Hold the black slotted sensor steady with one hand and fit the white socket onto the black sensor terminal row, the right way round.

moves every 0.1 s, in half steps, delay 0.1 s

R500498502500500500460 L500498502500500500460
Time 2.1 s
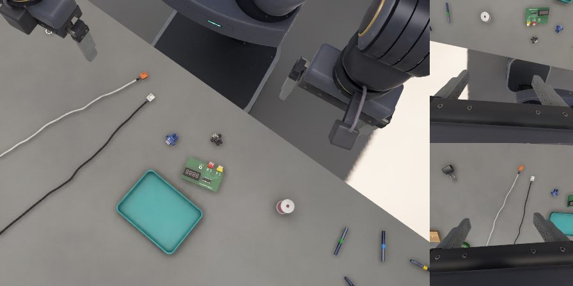C576 R447636328500600500587500451110e448574407 L550627296500600500413500549110e582570367

R510510501504502498460 L492510503498510500460
R524530500510504495460 L482528505498526502460
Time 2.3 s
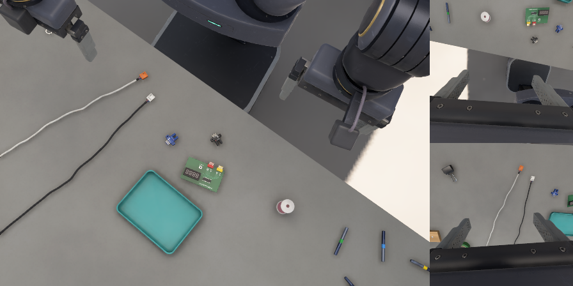C576 R447636328500600500587500451110e448574407 L550627296500600500413500549110e582570367

R542552497519508485500 L472542504498542504500
R555568494530512478500 L466548504496554504500
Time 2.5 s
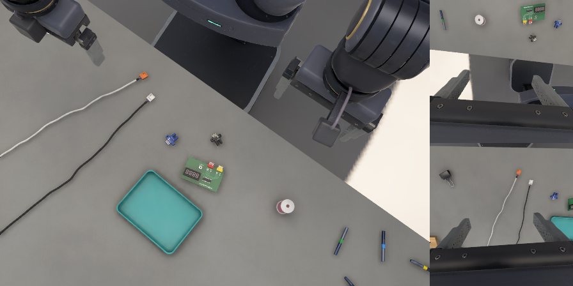C576 R452642328505600508586500448097e448576401 L547633296499600499423500564096e582570367

R563580492540516473460 L464548505496562506460
R565582492544518467460 L466546506496566506466
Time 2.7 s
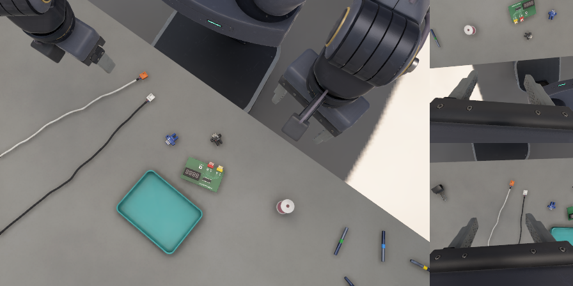C576 R459651327516596523582500443069e449582391 L542638296497600498441499580067e582570366

R563580494543518465465 L466544506496568506500
R559576494536518466500 L466542506498568506500
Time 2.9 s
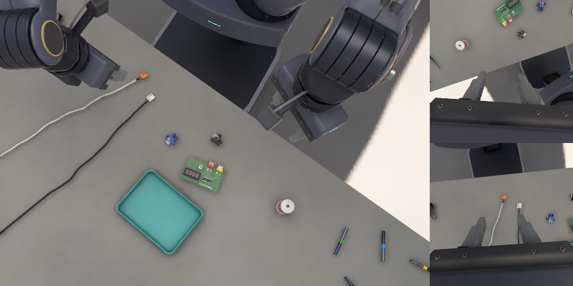C576 R465658326526590535579500439047e448586386 L540642296495600498457500590048e581570365

R552566496530514472500 L470540506499566508500
R546554497522510477500 L470540506499566508500
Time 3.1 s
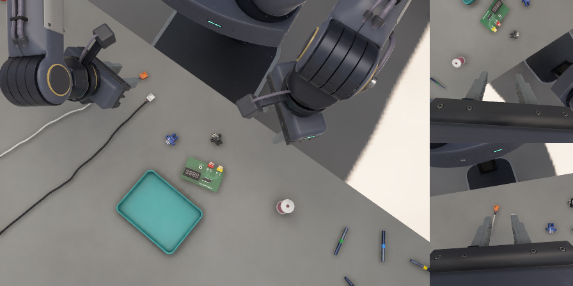C576 R472668326540579546575501433034e447598374 L535648297491600500488499599048e580571362

R538544497515508483500 L470540506499568508500
R526534498509506489500 L470540506499568508500
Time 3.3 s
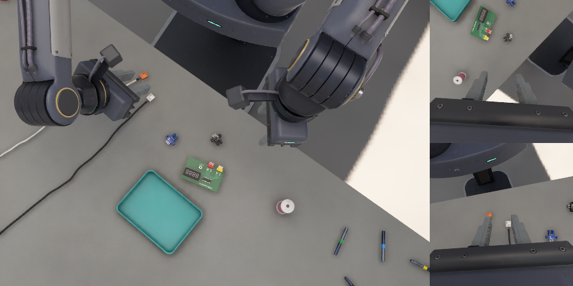C576 R476672325546574549573500432034e447601372 L533652297489599501507500600048e580571361

R516520501504502494500 L472540504502568506500
R506506502 L472540504504568506500
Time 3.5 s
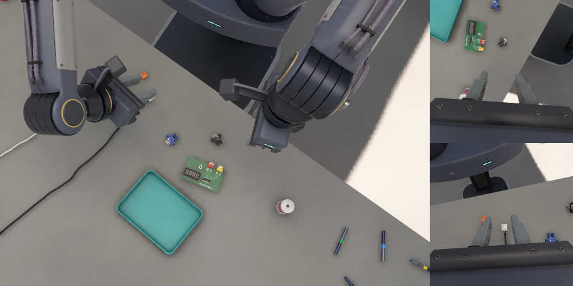C576 R478675325549571551572500430034e447605369 L529656297487599505533500594048e578572357

L472542504504566506500
L472542506504562506500
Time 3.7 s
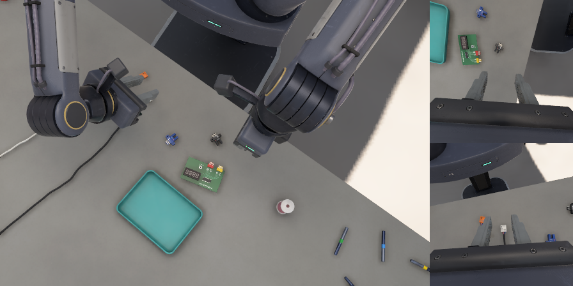C576 R479676325549571551572500431034e447606369 L525662297487598511561499579048e576575350

R500498502 L476542504504556504500
L480540503502548502500
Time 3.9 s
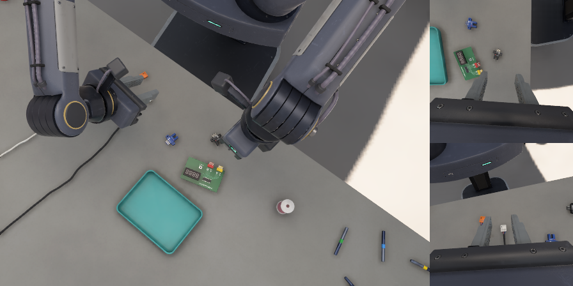C576 R479676325549571551572500431034e447606369 L523666297487598515574500568048e575576347

L482538505502532502500
L486536505500516502500
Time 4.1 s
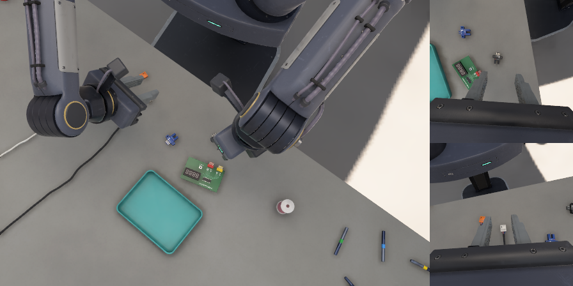C576 R479676325549571551572500431034e447606369 L521671297489598517584500554048e573578343

L492526503
hold
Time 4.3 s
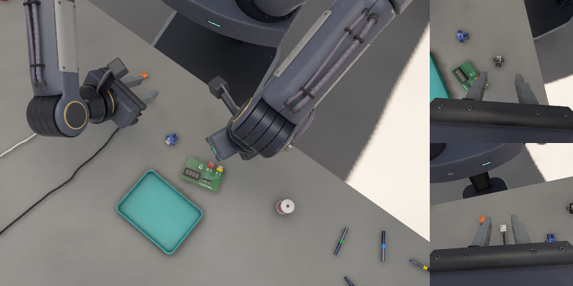C576 R479676325549571551572500431034e447606369 L519675298489598518586500551048e571581339

L500500502
hold
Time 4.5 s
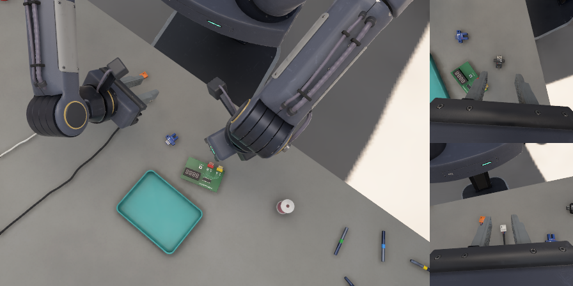C576 R479676325549571551572500431034e447606369 L519675297489598518586500551048e571581339

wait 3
R500498504 L500496504
hold
hold
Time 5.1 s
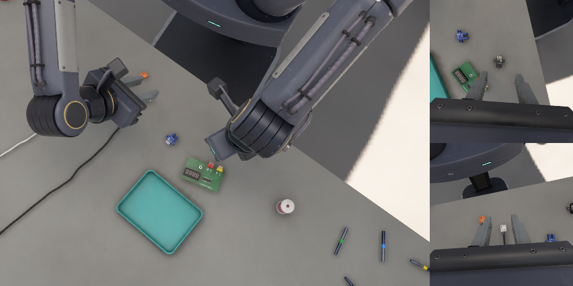C576 R479675325549571551572500431034e447606369 L519675298489598518586500551048e571580339

hold
L496516504500498500483
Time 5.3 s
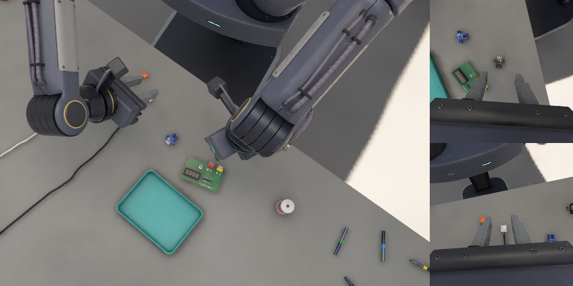C576 R479675325549571551572500431034e447606369 L519675298489598518586500551048e571580339

L494536506
L494544506500498500500
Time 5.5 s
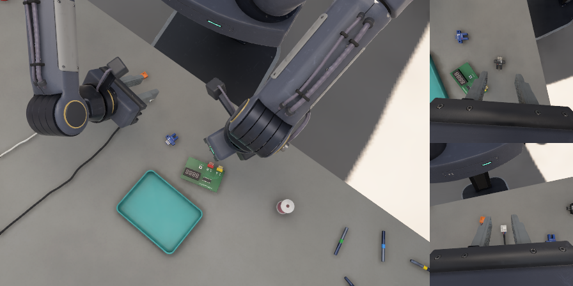C576 R479675325549571551572500431034e447606369 L519678298489598518586500552047e571581339

L494544506500498500500
L494538506500498500500
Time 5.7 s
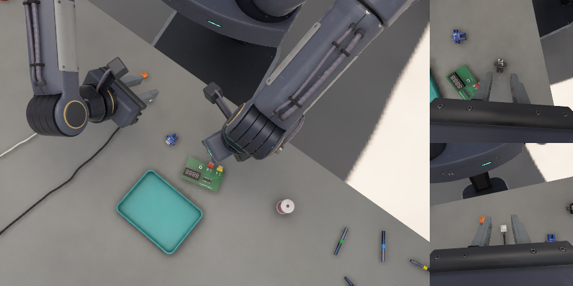C576 R479675325549571551572500431034e447606369 L518683298489598518585500552031e570582337

L496528504
L498512502
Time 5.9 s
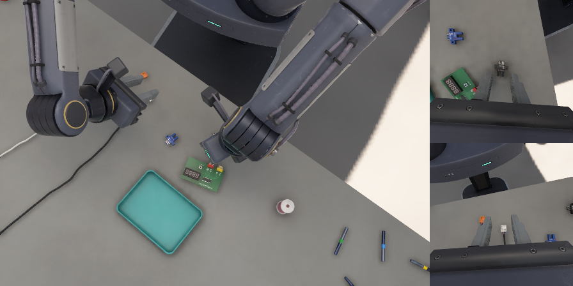C576 R479675325549571551572500431034e447606369 L517687299489598518585500553031e569584334

hold
hold
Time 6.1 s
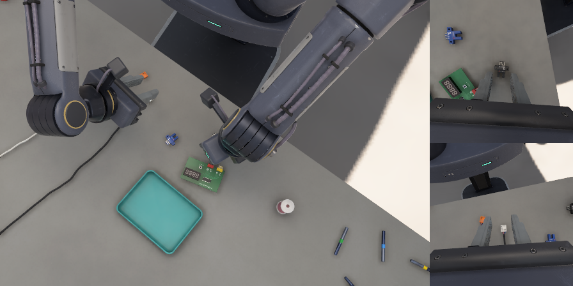C576 R479675325549571551572500431034e447606369 L517688299489598518585500553031e568585334

L500500504
L500502504
L498506504
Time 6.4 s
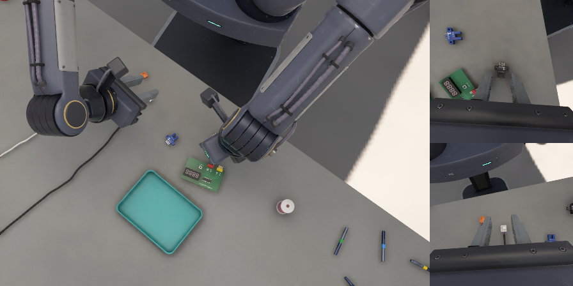C576 R479675325549571551572500431034e447606369 L517688299489598518585500553031e568585334

L498508504
L500508502
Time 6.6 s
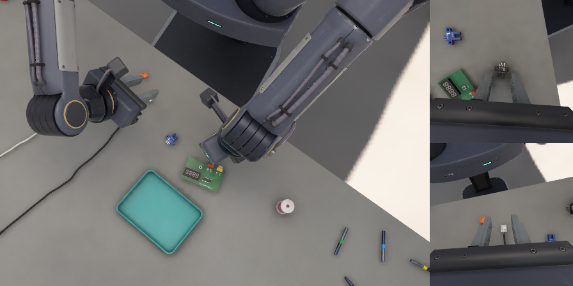C576 R479675325549571551572500431034e447606369 L517689299489598518585500553031e568585333

L500506502
L500506502
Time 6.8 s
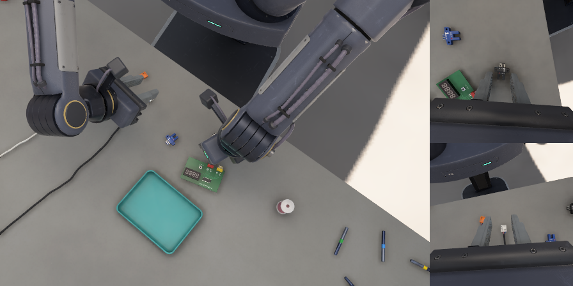C576 R479675325549571551572500431034e447606369 L517690299489598518585500553031e568585333

L500498502
hold
hold
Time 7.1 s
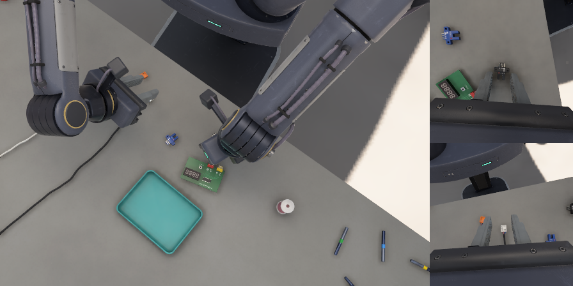C576 R479675325549571551572500431034e447606369 L517690299489598518585500553031e568585333

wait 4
L500498502498500498469
hold
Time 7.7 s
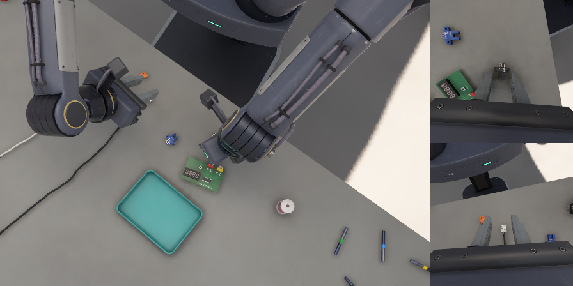C576 R479675325549571551572500431034e447606369 L517690299489598518585500553031e568585333

hold
hold
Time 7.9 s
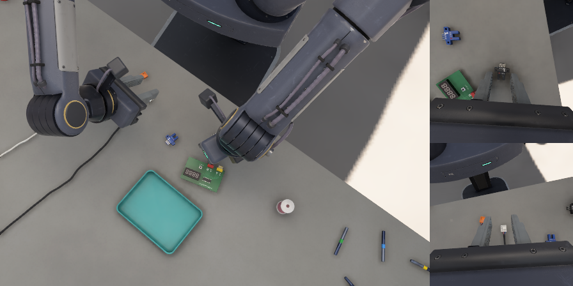C576 R479675325549571551572500431034e447606369 L517690299490598517585500553031e568585333

hold
hold
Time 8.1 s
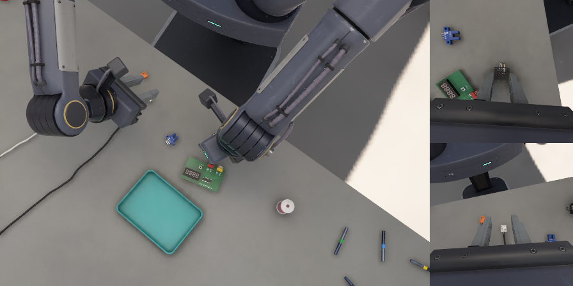C576 R479675325549571551572500431034e447606369 L517690299490598517585500553013e568585333

hold
hold
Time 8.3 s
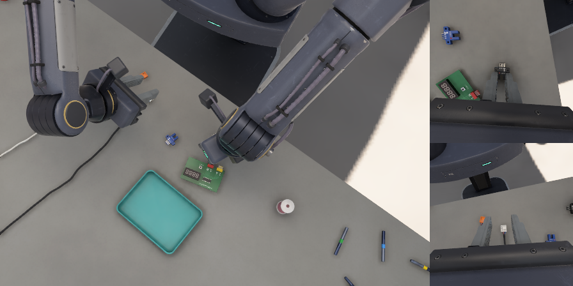C576 R479675325549571551572500431034e447606369 L517690299490598517585500553013e568585333

R500502502 L498496504500498500500
R500520502 L487488517500490500500
R498540502500502500500 L476480530500480500500
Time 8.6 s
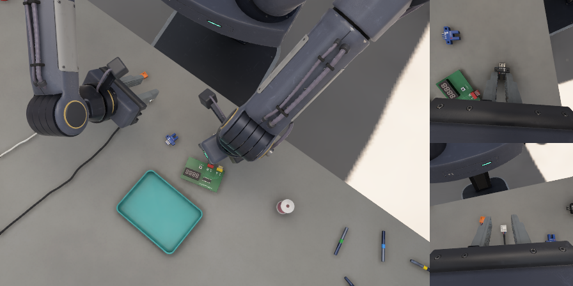C576 R479676325549571551572500431034e447607368 L517690299489598517584499554013e567584334

R498544502 L467480540500460500500
R500536502 L465486544500442500500
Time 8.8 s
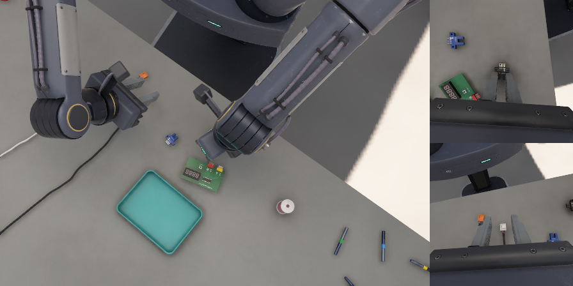C576 R479681325549571551571500430034e447609367 L513687303488598516578500563013e567582337

R500520502 L465490544500434500500
L465494544500432502500
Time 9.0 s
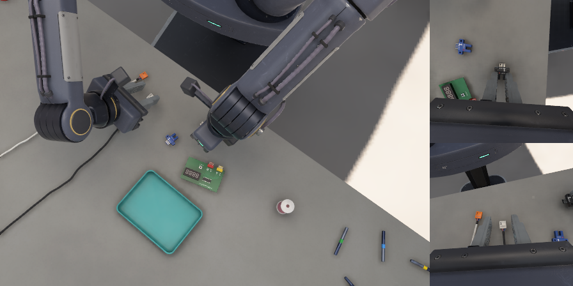C576 R479684325550571551571500430034e447610367 L510687306485598513565500576013e566580338

L465496546500430502500
L467496544500430500500
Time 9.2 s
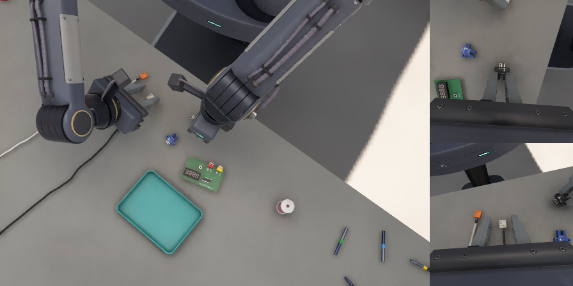C576 R479685325550571551571500430034e446610366 L506686311482598509544500590013e564578342

L467498544500430500500
L467500542500432500500
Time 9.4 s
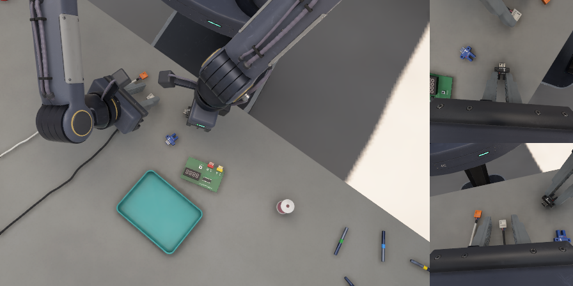C576 R478685325549571551571500430034e446610366 L501686316480598502512500599013e560574348

L467502542500432500500
L467502542500430500500
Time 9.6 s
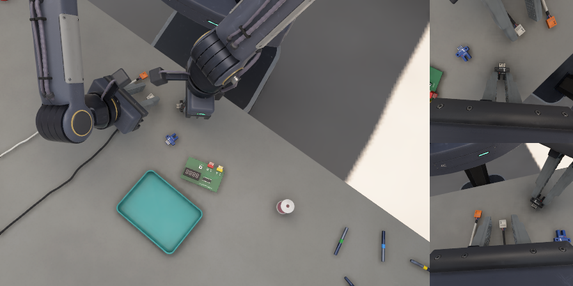C576 R478685325549571551571500430034e446610366 L499686319480598498493500600013e558573350

L467504542500432500500
L469506540500438500500
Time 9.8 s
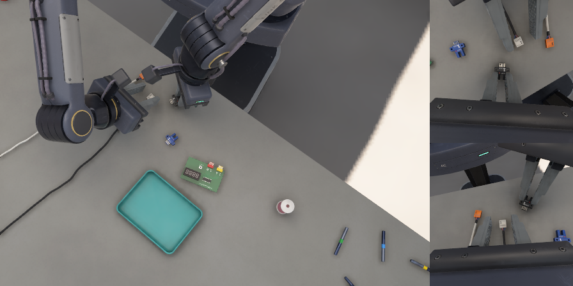C576 R478685325549571551571500430034e446610366 L495686324481598493467500594013e553572354

L474508534500448500500
L478510529500458500500
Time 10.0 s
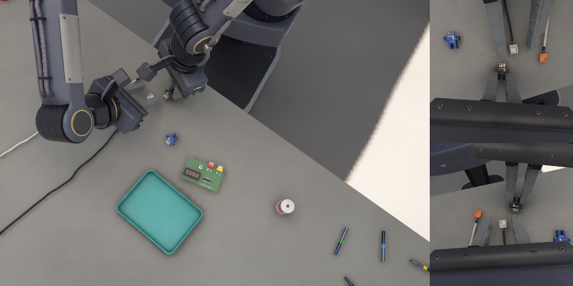C576 R478685325549571551571500430034e446610366 L491687328483598489446500584013e547571359

L482512523500474500500
L487512519500488500500
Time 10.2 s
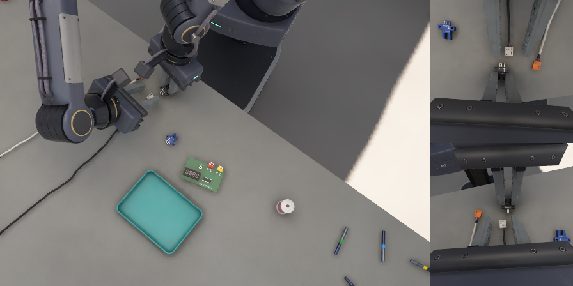C576 R478685325549571551571500430034e446610366 L488688331485598486433500574013e541570362

L493508512
hold
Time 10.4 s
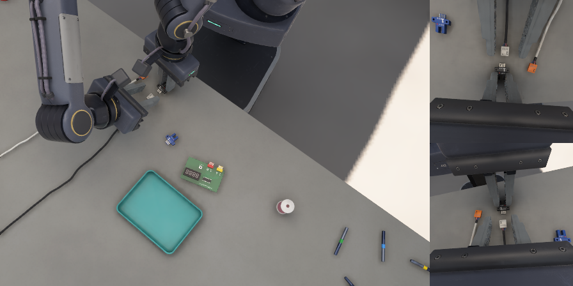C576 R478685325549571550571500430034e446610366 L486690333486598485429501570013e537571364

L500500502
L500500502500500500500
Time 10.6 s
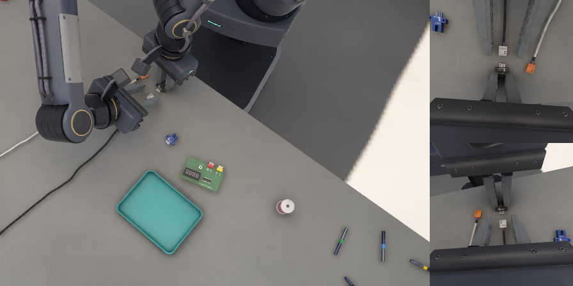C576 R478685325549571550571500430034e446610366 L486690333486598485429500570013e537571364

hold
R500500502500500500494
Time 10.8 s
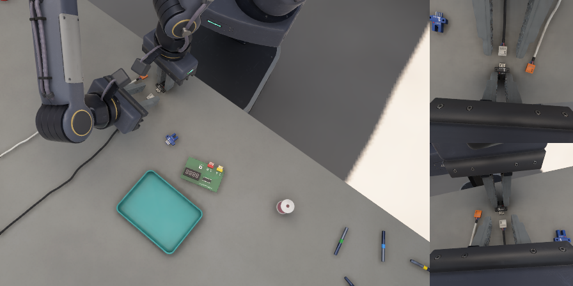C576 R478685325549571550571500430034e446610366 L486690333486598485429501570013e537571364

R502508502
R502514500
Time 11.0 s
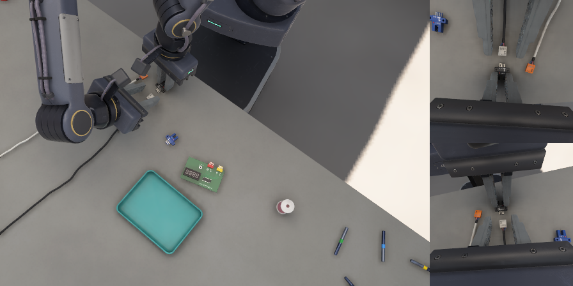C576 R478685325550571550571500430034e446610366 L486690333486598485429500570013e537571364

R500516500
R500514500
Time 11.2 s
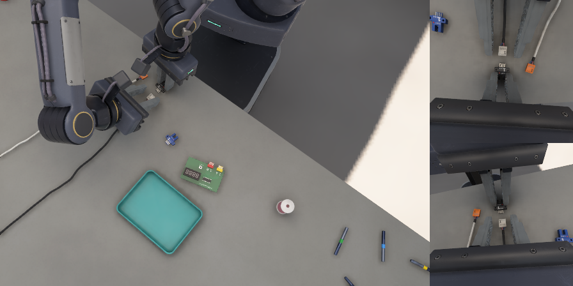C576 R479687325550571551571500430028e447611366 L486690333486598485429500570013e537571364

hold
hold
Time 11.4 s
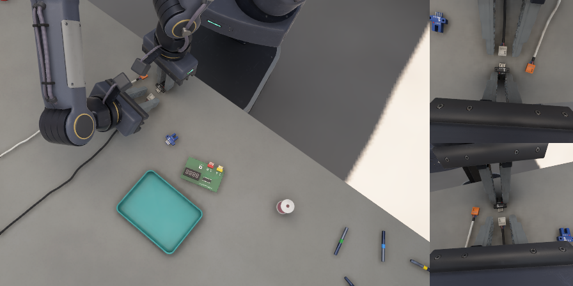C576 R479689325550571551571500430028e446612365 L486690333486598485429500570013e537571364

R500498502498500500472
hold
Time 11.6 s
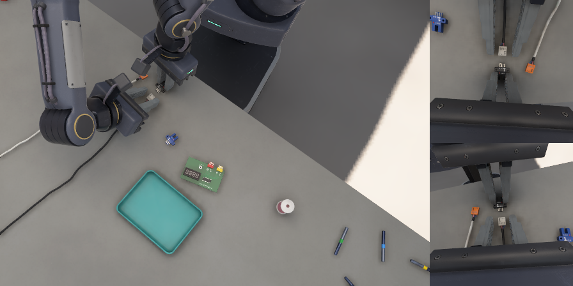C576 R478689325550571550571500430014e446612365 L486690333486598485429500570013e537571364

hold
R502500502
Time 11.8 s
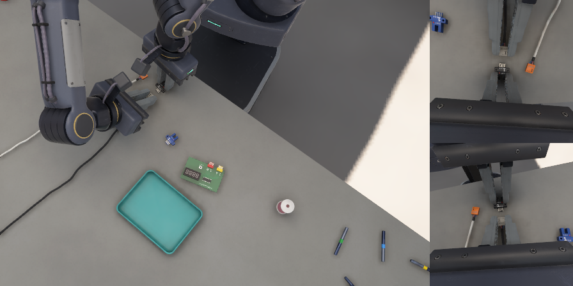C576 R478689325550571550571499430012e446612366 L486690333486598485429500570013e537571364

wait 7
R504496504
R506494506
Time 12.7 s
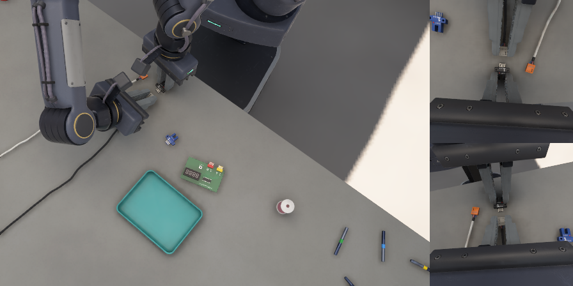C576 R479689325550571550571500430012e446612366 L486690333486598485429500570013e537571364

R506496506
R506500506
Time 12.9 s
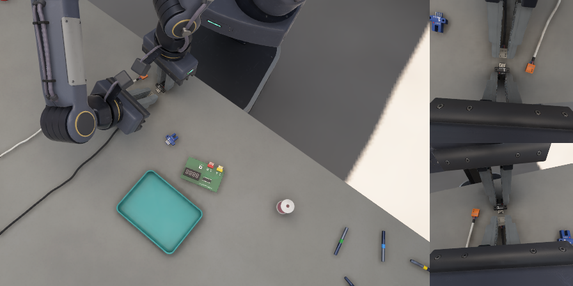C576 R479688326550571550571499430012e446611366 L486690333486598485429500570013e537571364

hold
hold
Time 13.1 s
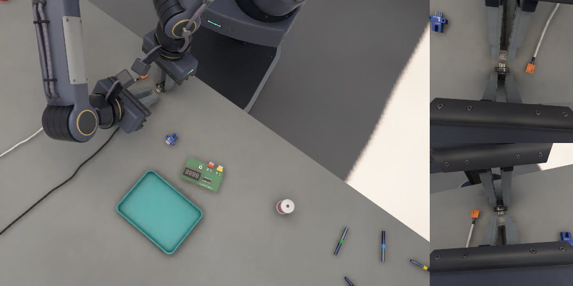C576 R480689326550571550571500430012e446611366 L486690333486598485429500570013e537571364

hold
R502498504
R502498504502500500500
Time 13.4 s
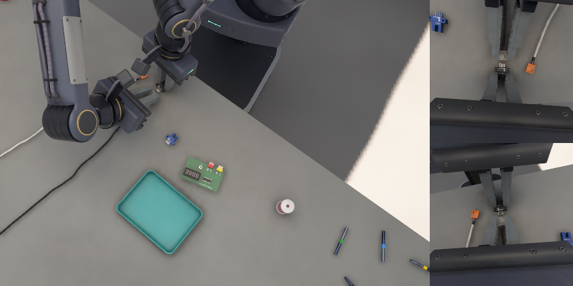C576 R480689326550571550571499430012e446610366 L486690333486598485429500570013e537571364

R504498504
R504498506
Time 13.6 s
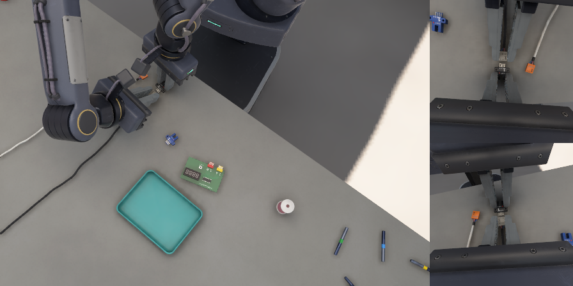C576 R480689327550571551571500430012e447611366 L486690333486598485429500570013e537571364

R506498506 L500500500
R507500509500500498500 L498500500498500502500
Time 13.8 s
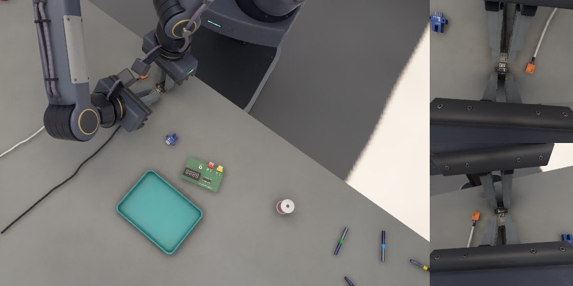C576 R480688327550571551571500430012e447610366 L486690333486598485429500570013e537571364

R509500509 L496500498
R509500509 L494498498
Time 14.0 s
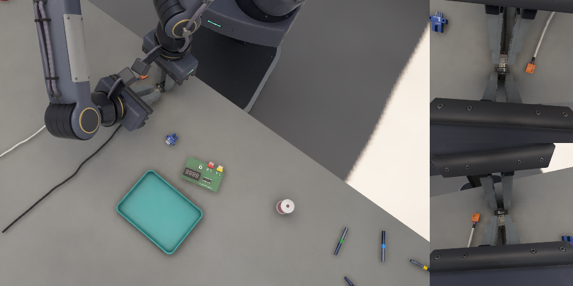C576 R481688327550570550571500430012e446610367 L486690333486598485429501570013e537571364

R511500511502498498500 L494498496498500504500
R513500513 L492498495
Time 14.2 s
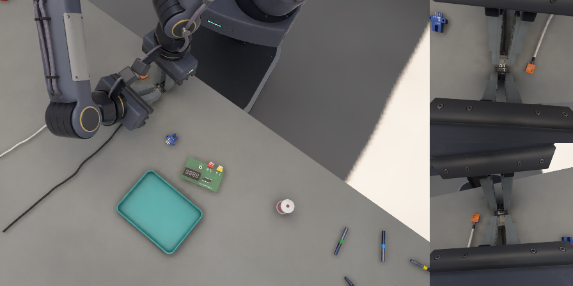C576 R481688328550571550571500430012e446609367 L486690333486598485429501570013e537571364

R515500513
R515500513 L490498493
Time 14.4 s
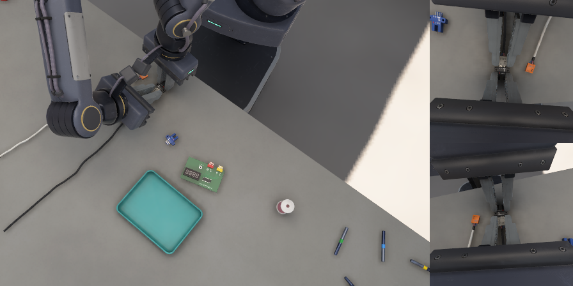C576 R481688328549571550571500430012e447609367 L486690333486598485429500570013e538571364

R513500513504498496500
hold
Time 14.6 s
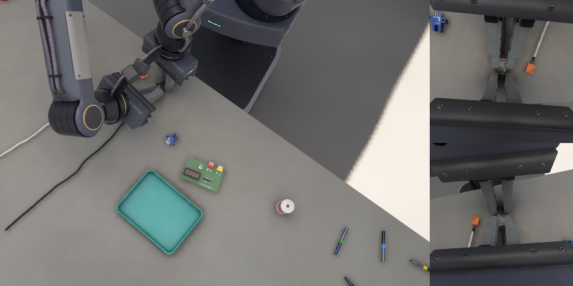C576 R482689328549571550572500430012e447609367 L486690333486598485429500570013e537571364

hold
R508500507502500498500 L494498496
R504500504 L496500498498500502500
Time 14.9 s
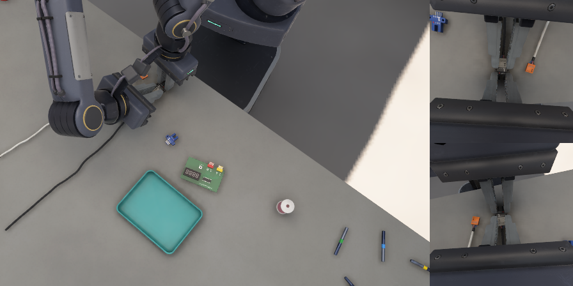C576 R482689328550571551572500430012e447609367 L486690333486598485429500570013e537571364

R502500502500500500500 L500500500
R498498500 L502500502500500500500
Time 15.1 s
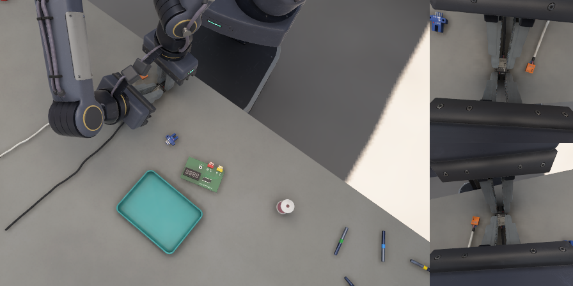C576 R482689328550570551572500430012e447609367 L486690333486598485429500570013e538571364

hold
L504502504500500498500
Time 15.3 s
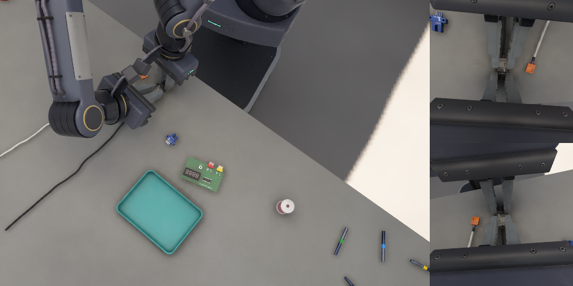C576 R482688328549571551572500430012e447609367 L486690333485598485429500570013e538571364

hold
hold
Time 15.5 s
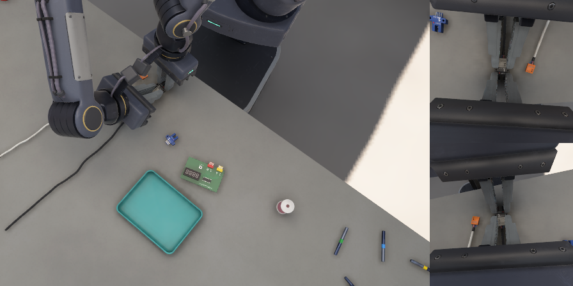C576 R482688328550570551572500430012e447609367 L486690333486598485429500570013e537571364

hold
L502502502
R500500502500500500520 L502500502500500500523
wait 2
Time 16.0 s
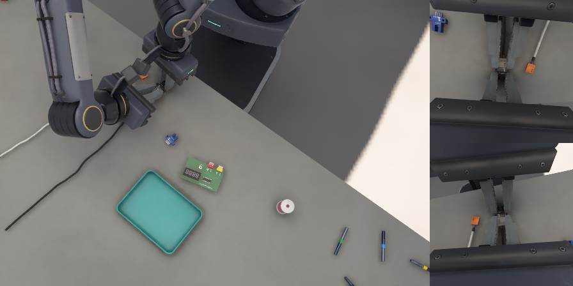C576 R482688328550570551572500430012e447609367 L486690333485598485429500570013e538571364

hold
hold
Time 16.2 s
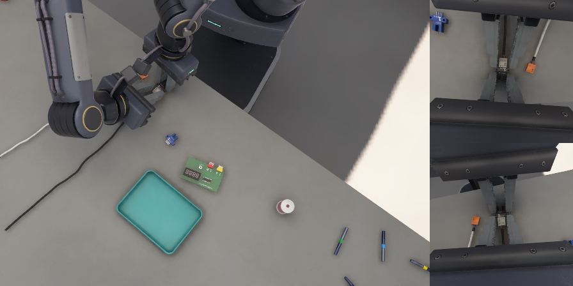C576 R482689328550570551572500430032e447609367 L487690333486598485429500570032e538571364

R500498502
R500494500 L498498502
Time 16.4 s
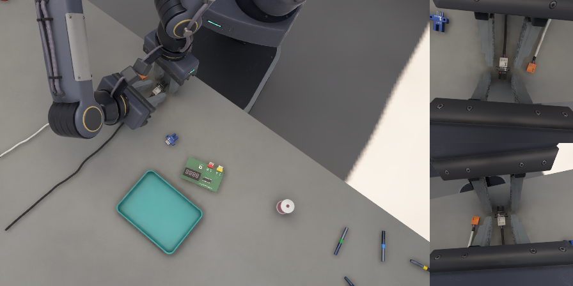C576 R482689328550570551572500430032e447609367 L487690333486598485429500570035e538571364

R498478498 L502480504
R494458496 L505460508
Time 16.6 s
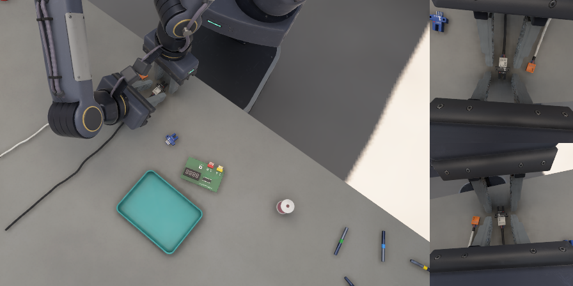C576 R482688328550570551572500430032e447609367 L487690333486598485429500570036e538571364

R489442491 L513442513
R485436487 L517434517
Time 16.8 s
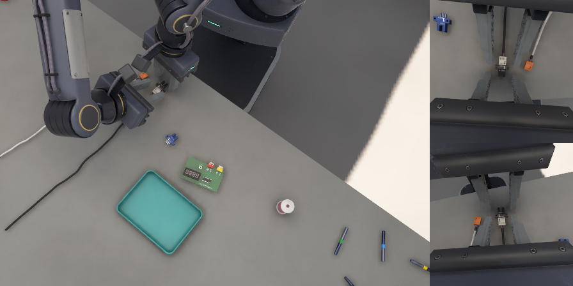C576 R481684328550570551572500430032e447608368 L487686334486598485429500570036e541569366

R485440487 L517440517
R485446487 L517448517
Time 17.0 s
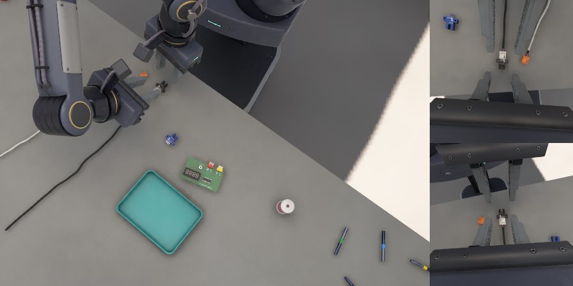C576 R479676326550570551572500430032e447606369 L489677336485598485429500570036e552567369

R489458489 L513458513
R492470493 L509468511
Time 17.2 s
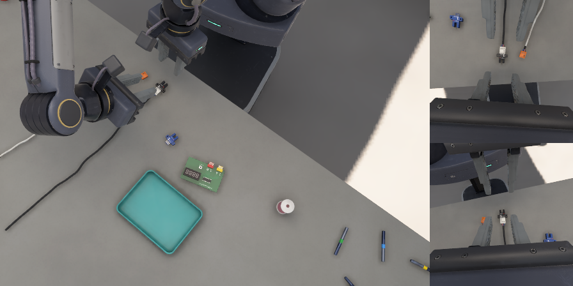C576 R477670324550570551572500430032e447605369 L491672338485598485429500570036e557566371

R496484498 L504484506
hold
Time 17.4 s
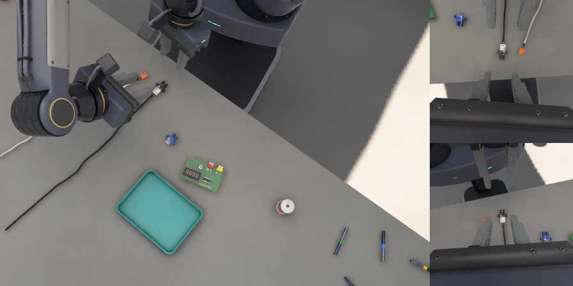C576 R477668323550570551572500430032e447605369 L492670338485598485429500570036e559566371

hold
L500498502
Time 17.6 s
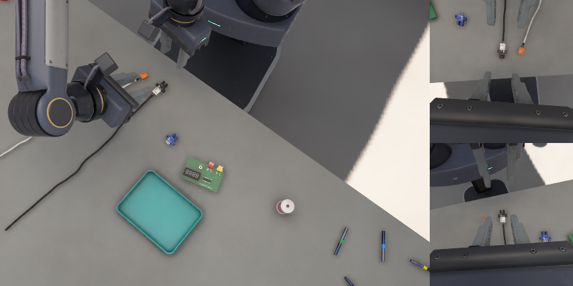C576 R476667323550570551572500430032e447606369 L492669339486598485429500570036e559566371

hold
hold
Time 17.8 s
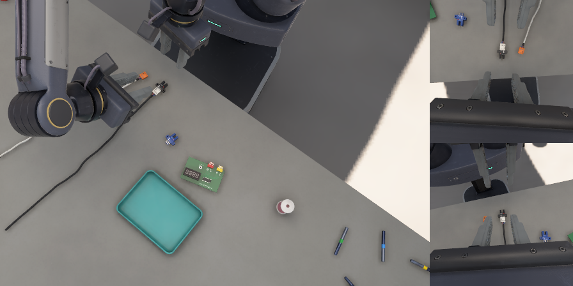C576 R476667323550570551572500430032e447606369 L491669338486598485429500570036e559566371

hold
hold
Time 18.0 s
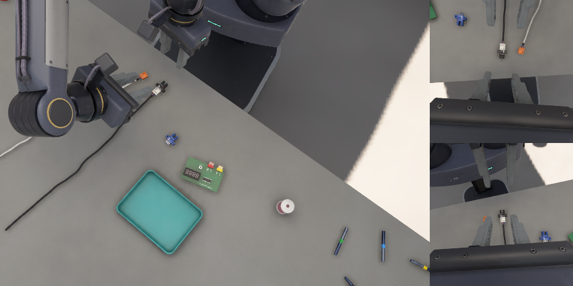C576 R476667323550570551572500430032e447606369 L491669339486598485429500570036e559566371

hold
hold
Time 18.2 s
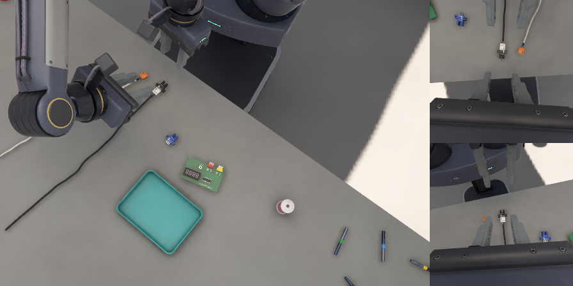C576 R476667323550570551572500430032e447606369 L491669339486598485429500570036e559566371

hold
hold
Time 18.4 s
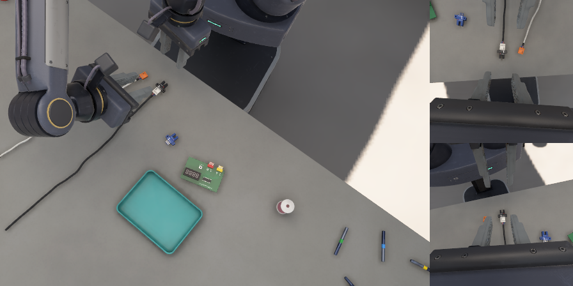C576 R476667323550570551572500430032e447606369 L491669339486598485429500570036e559566371

done
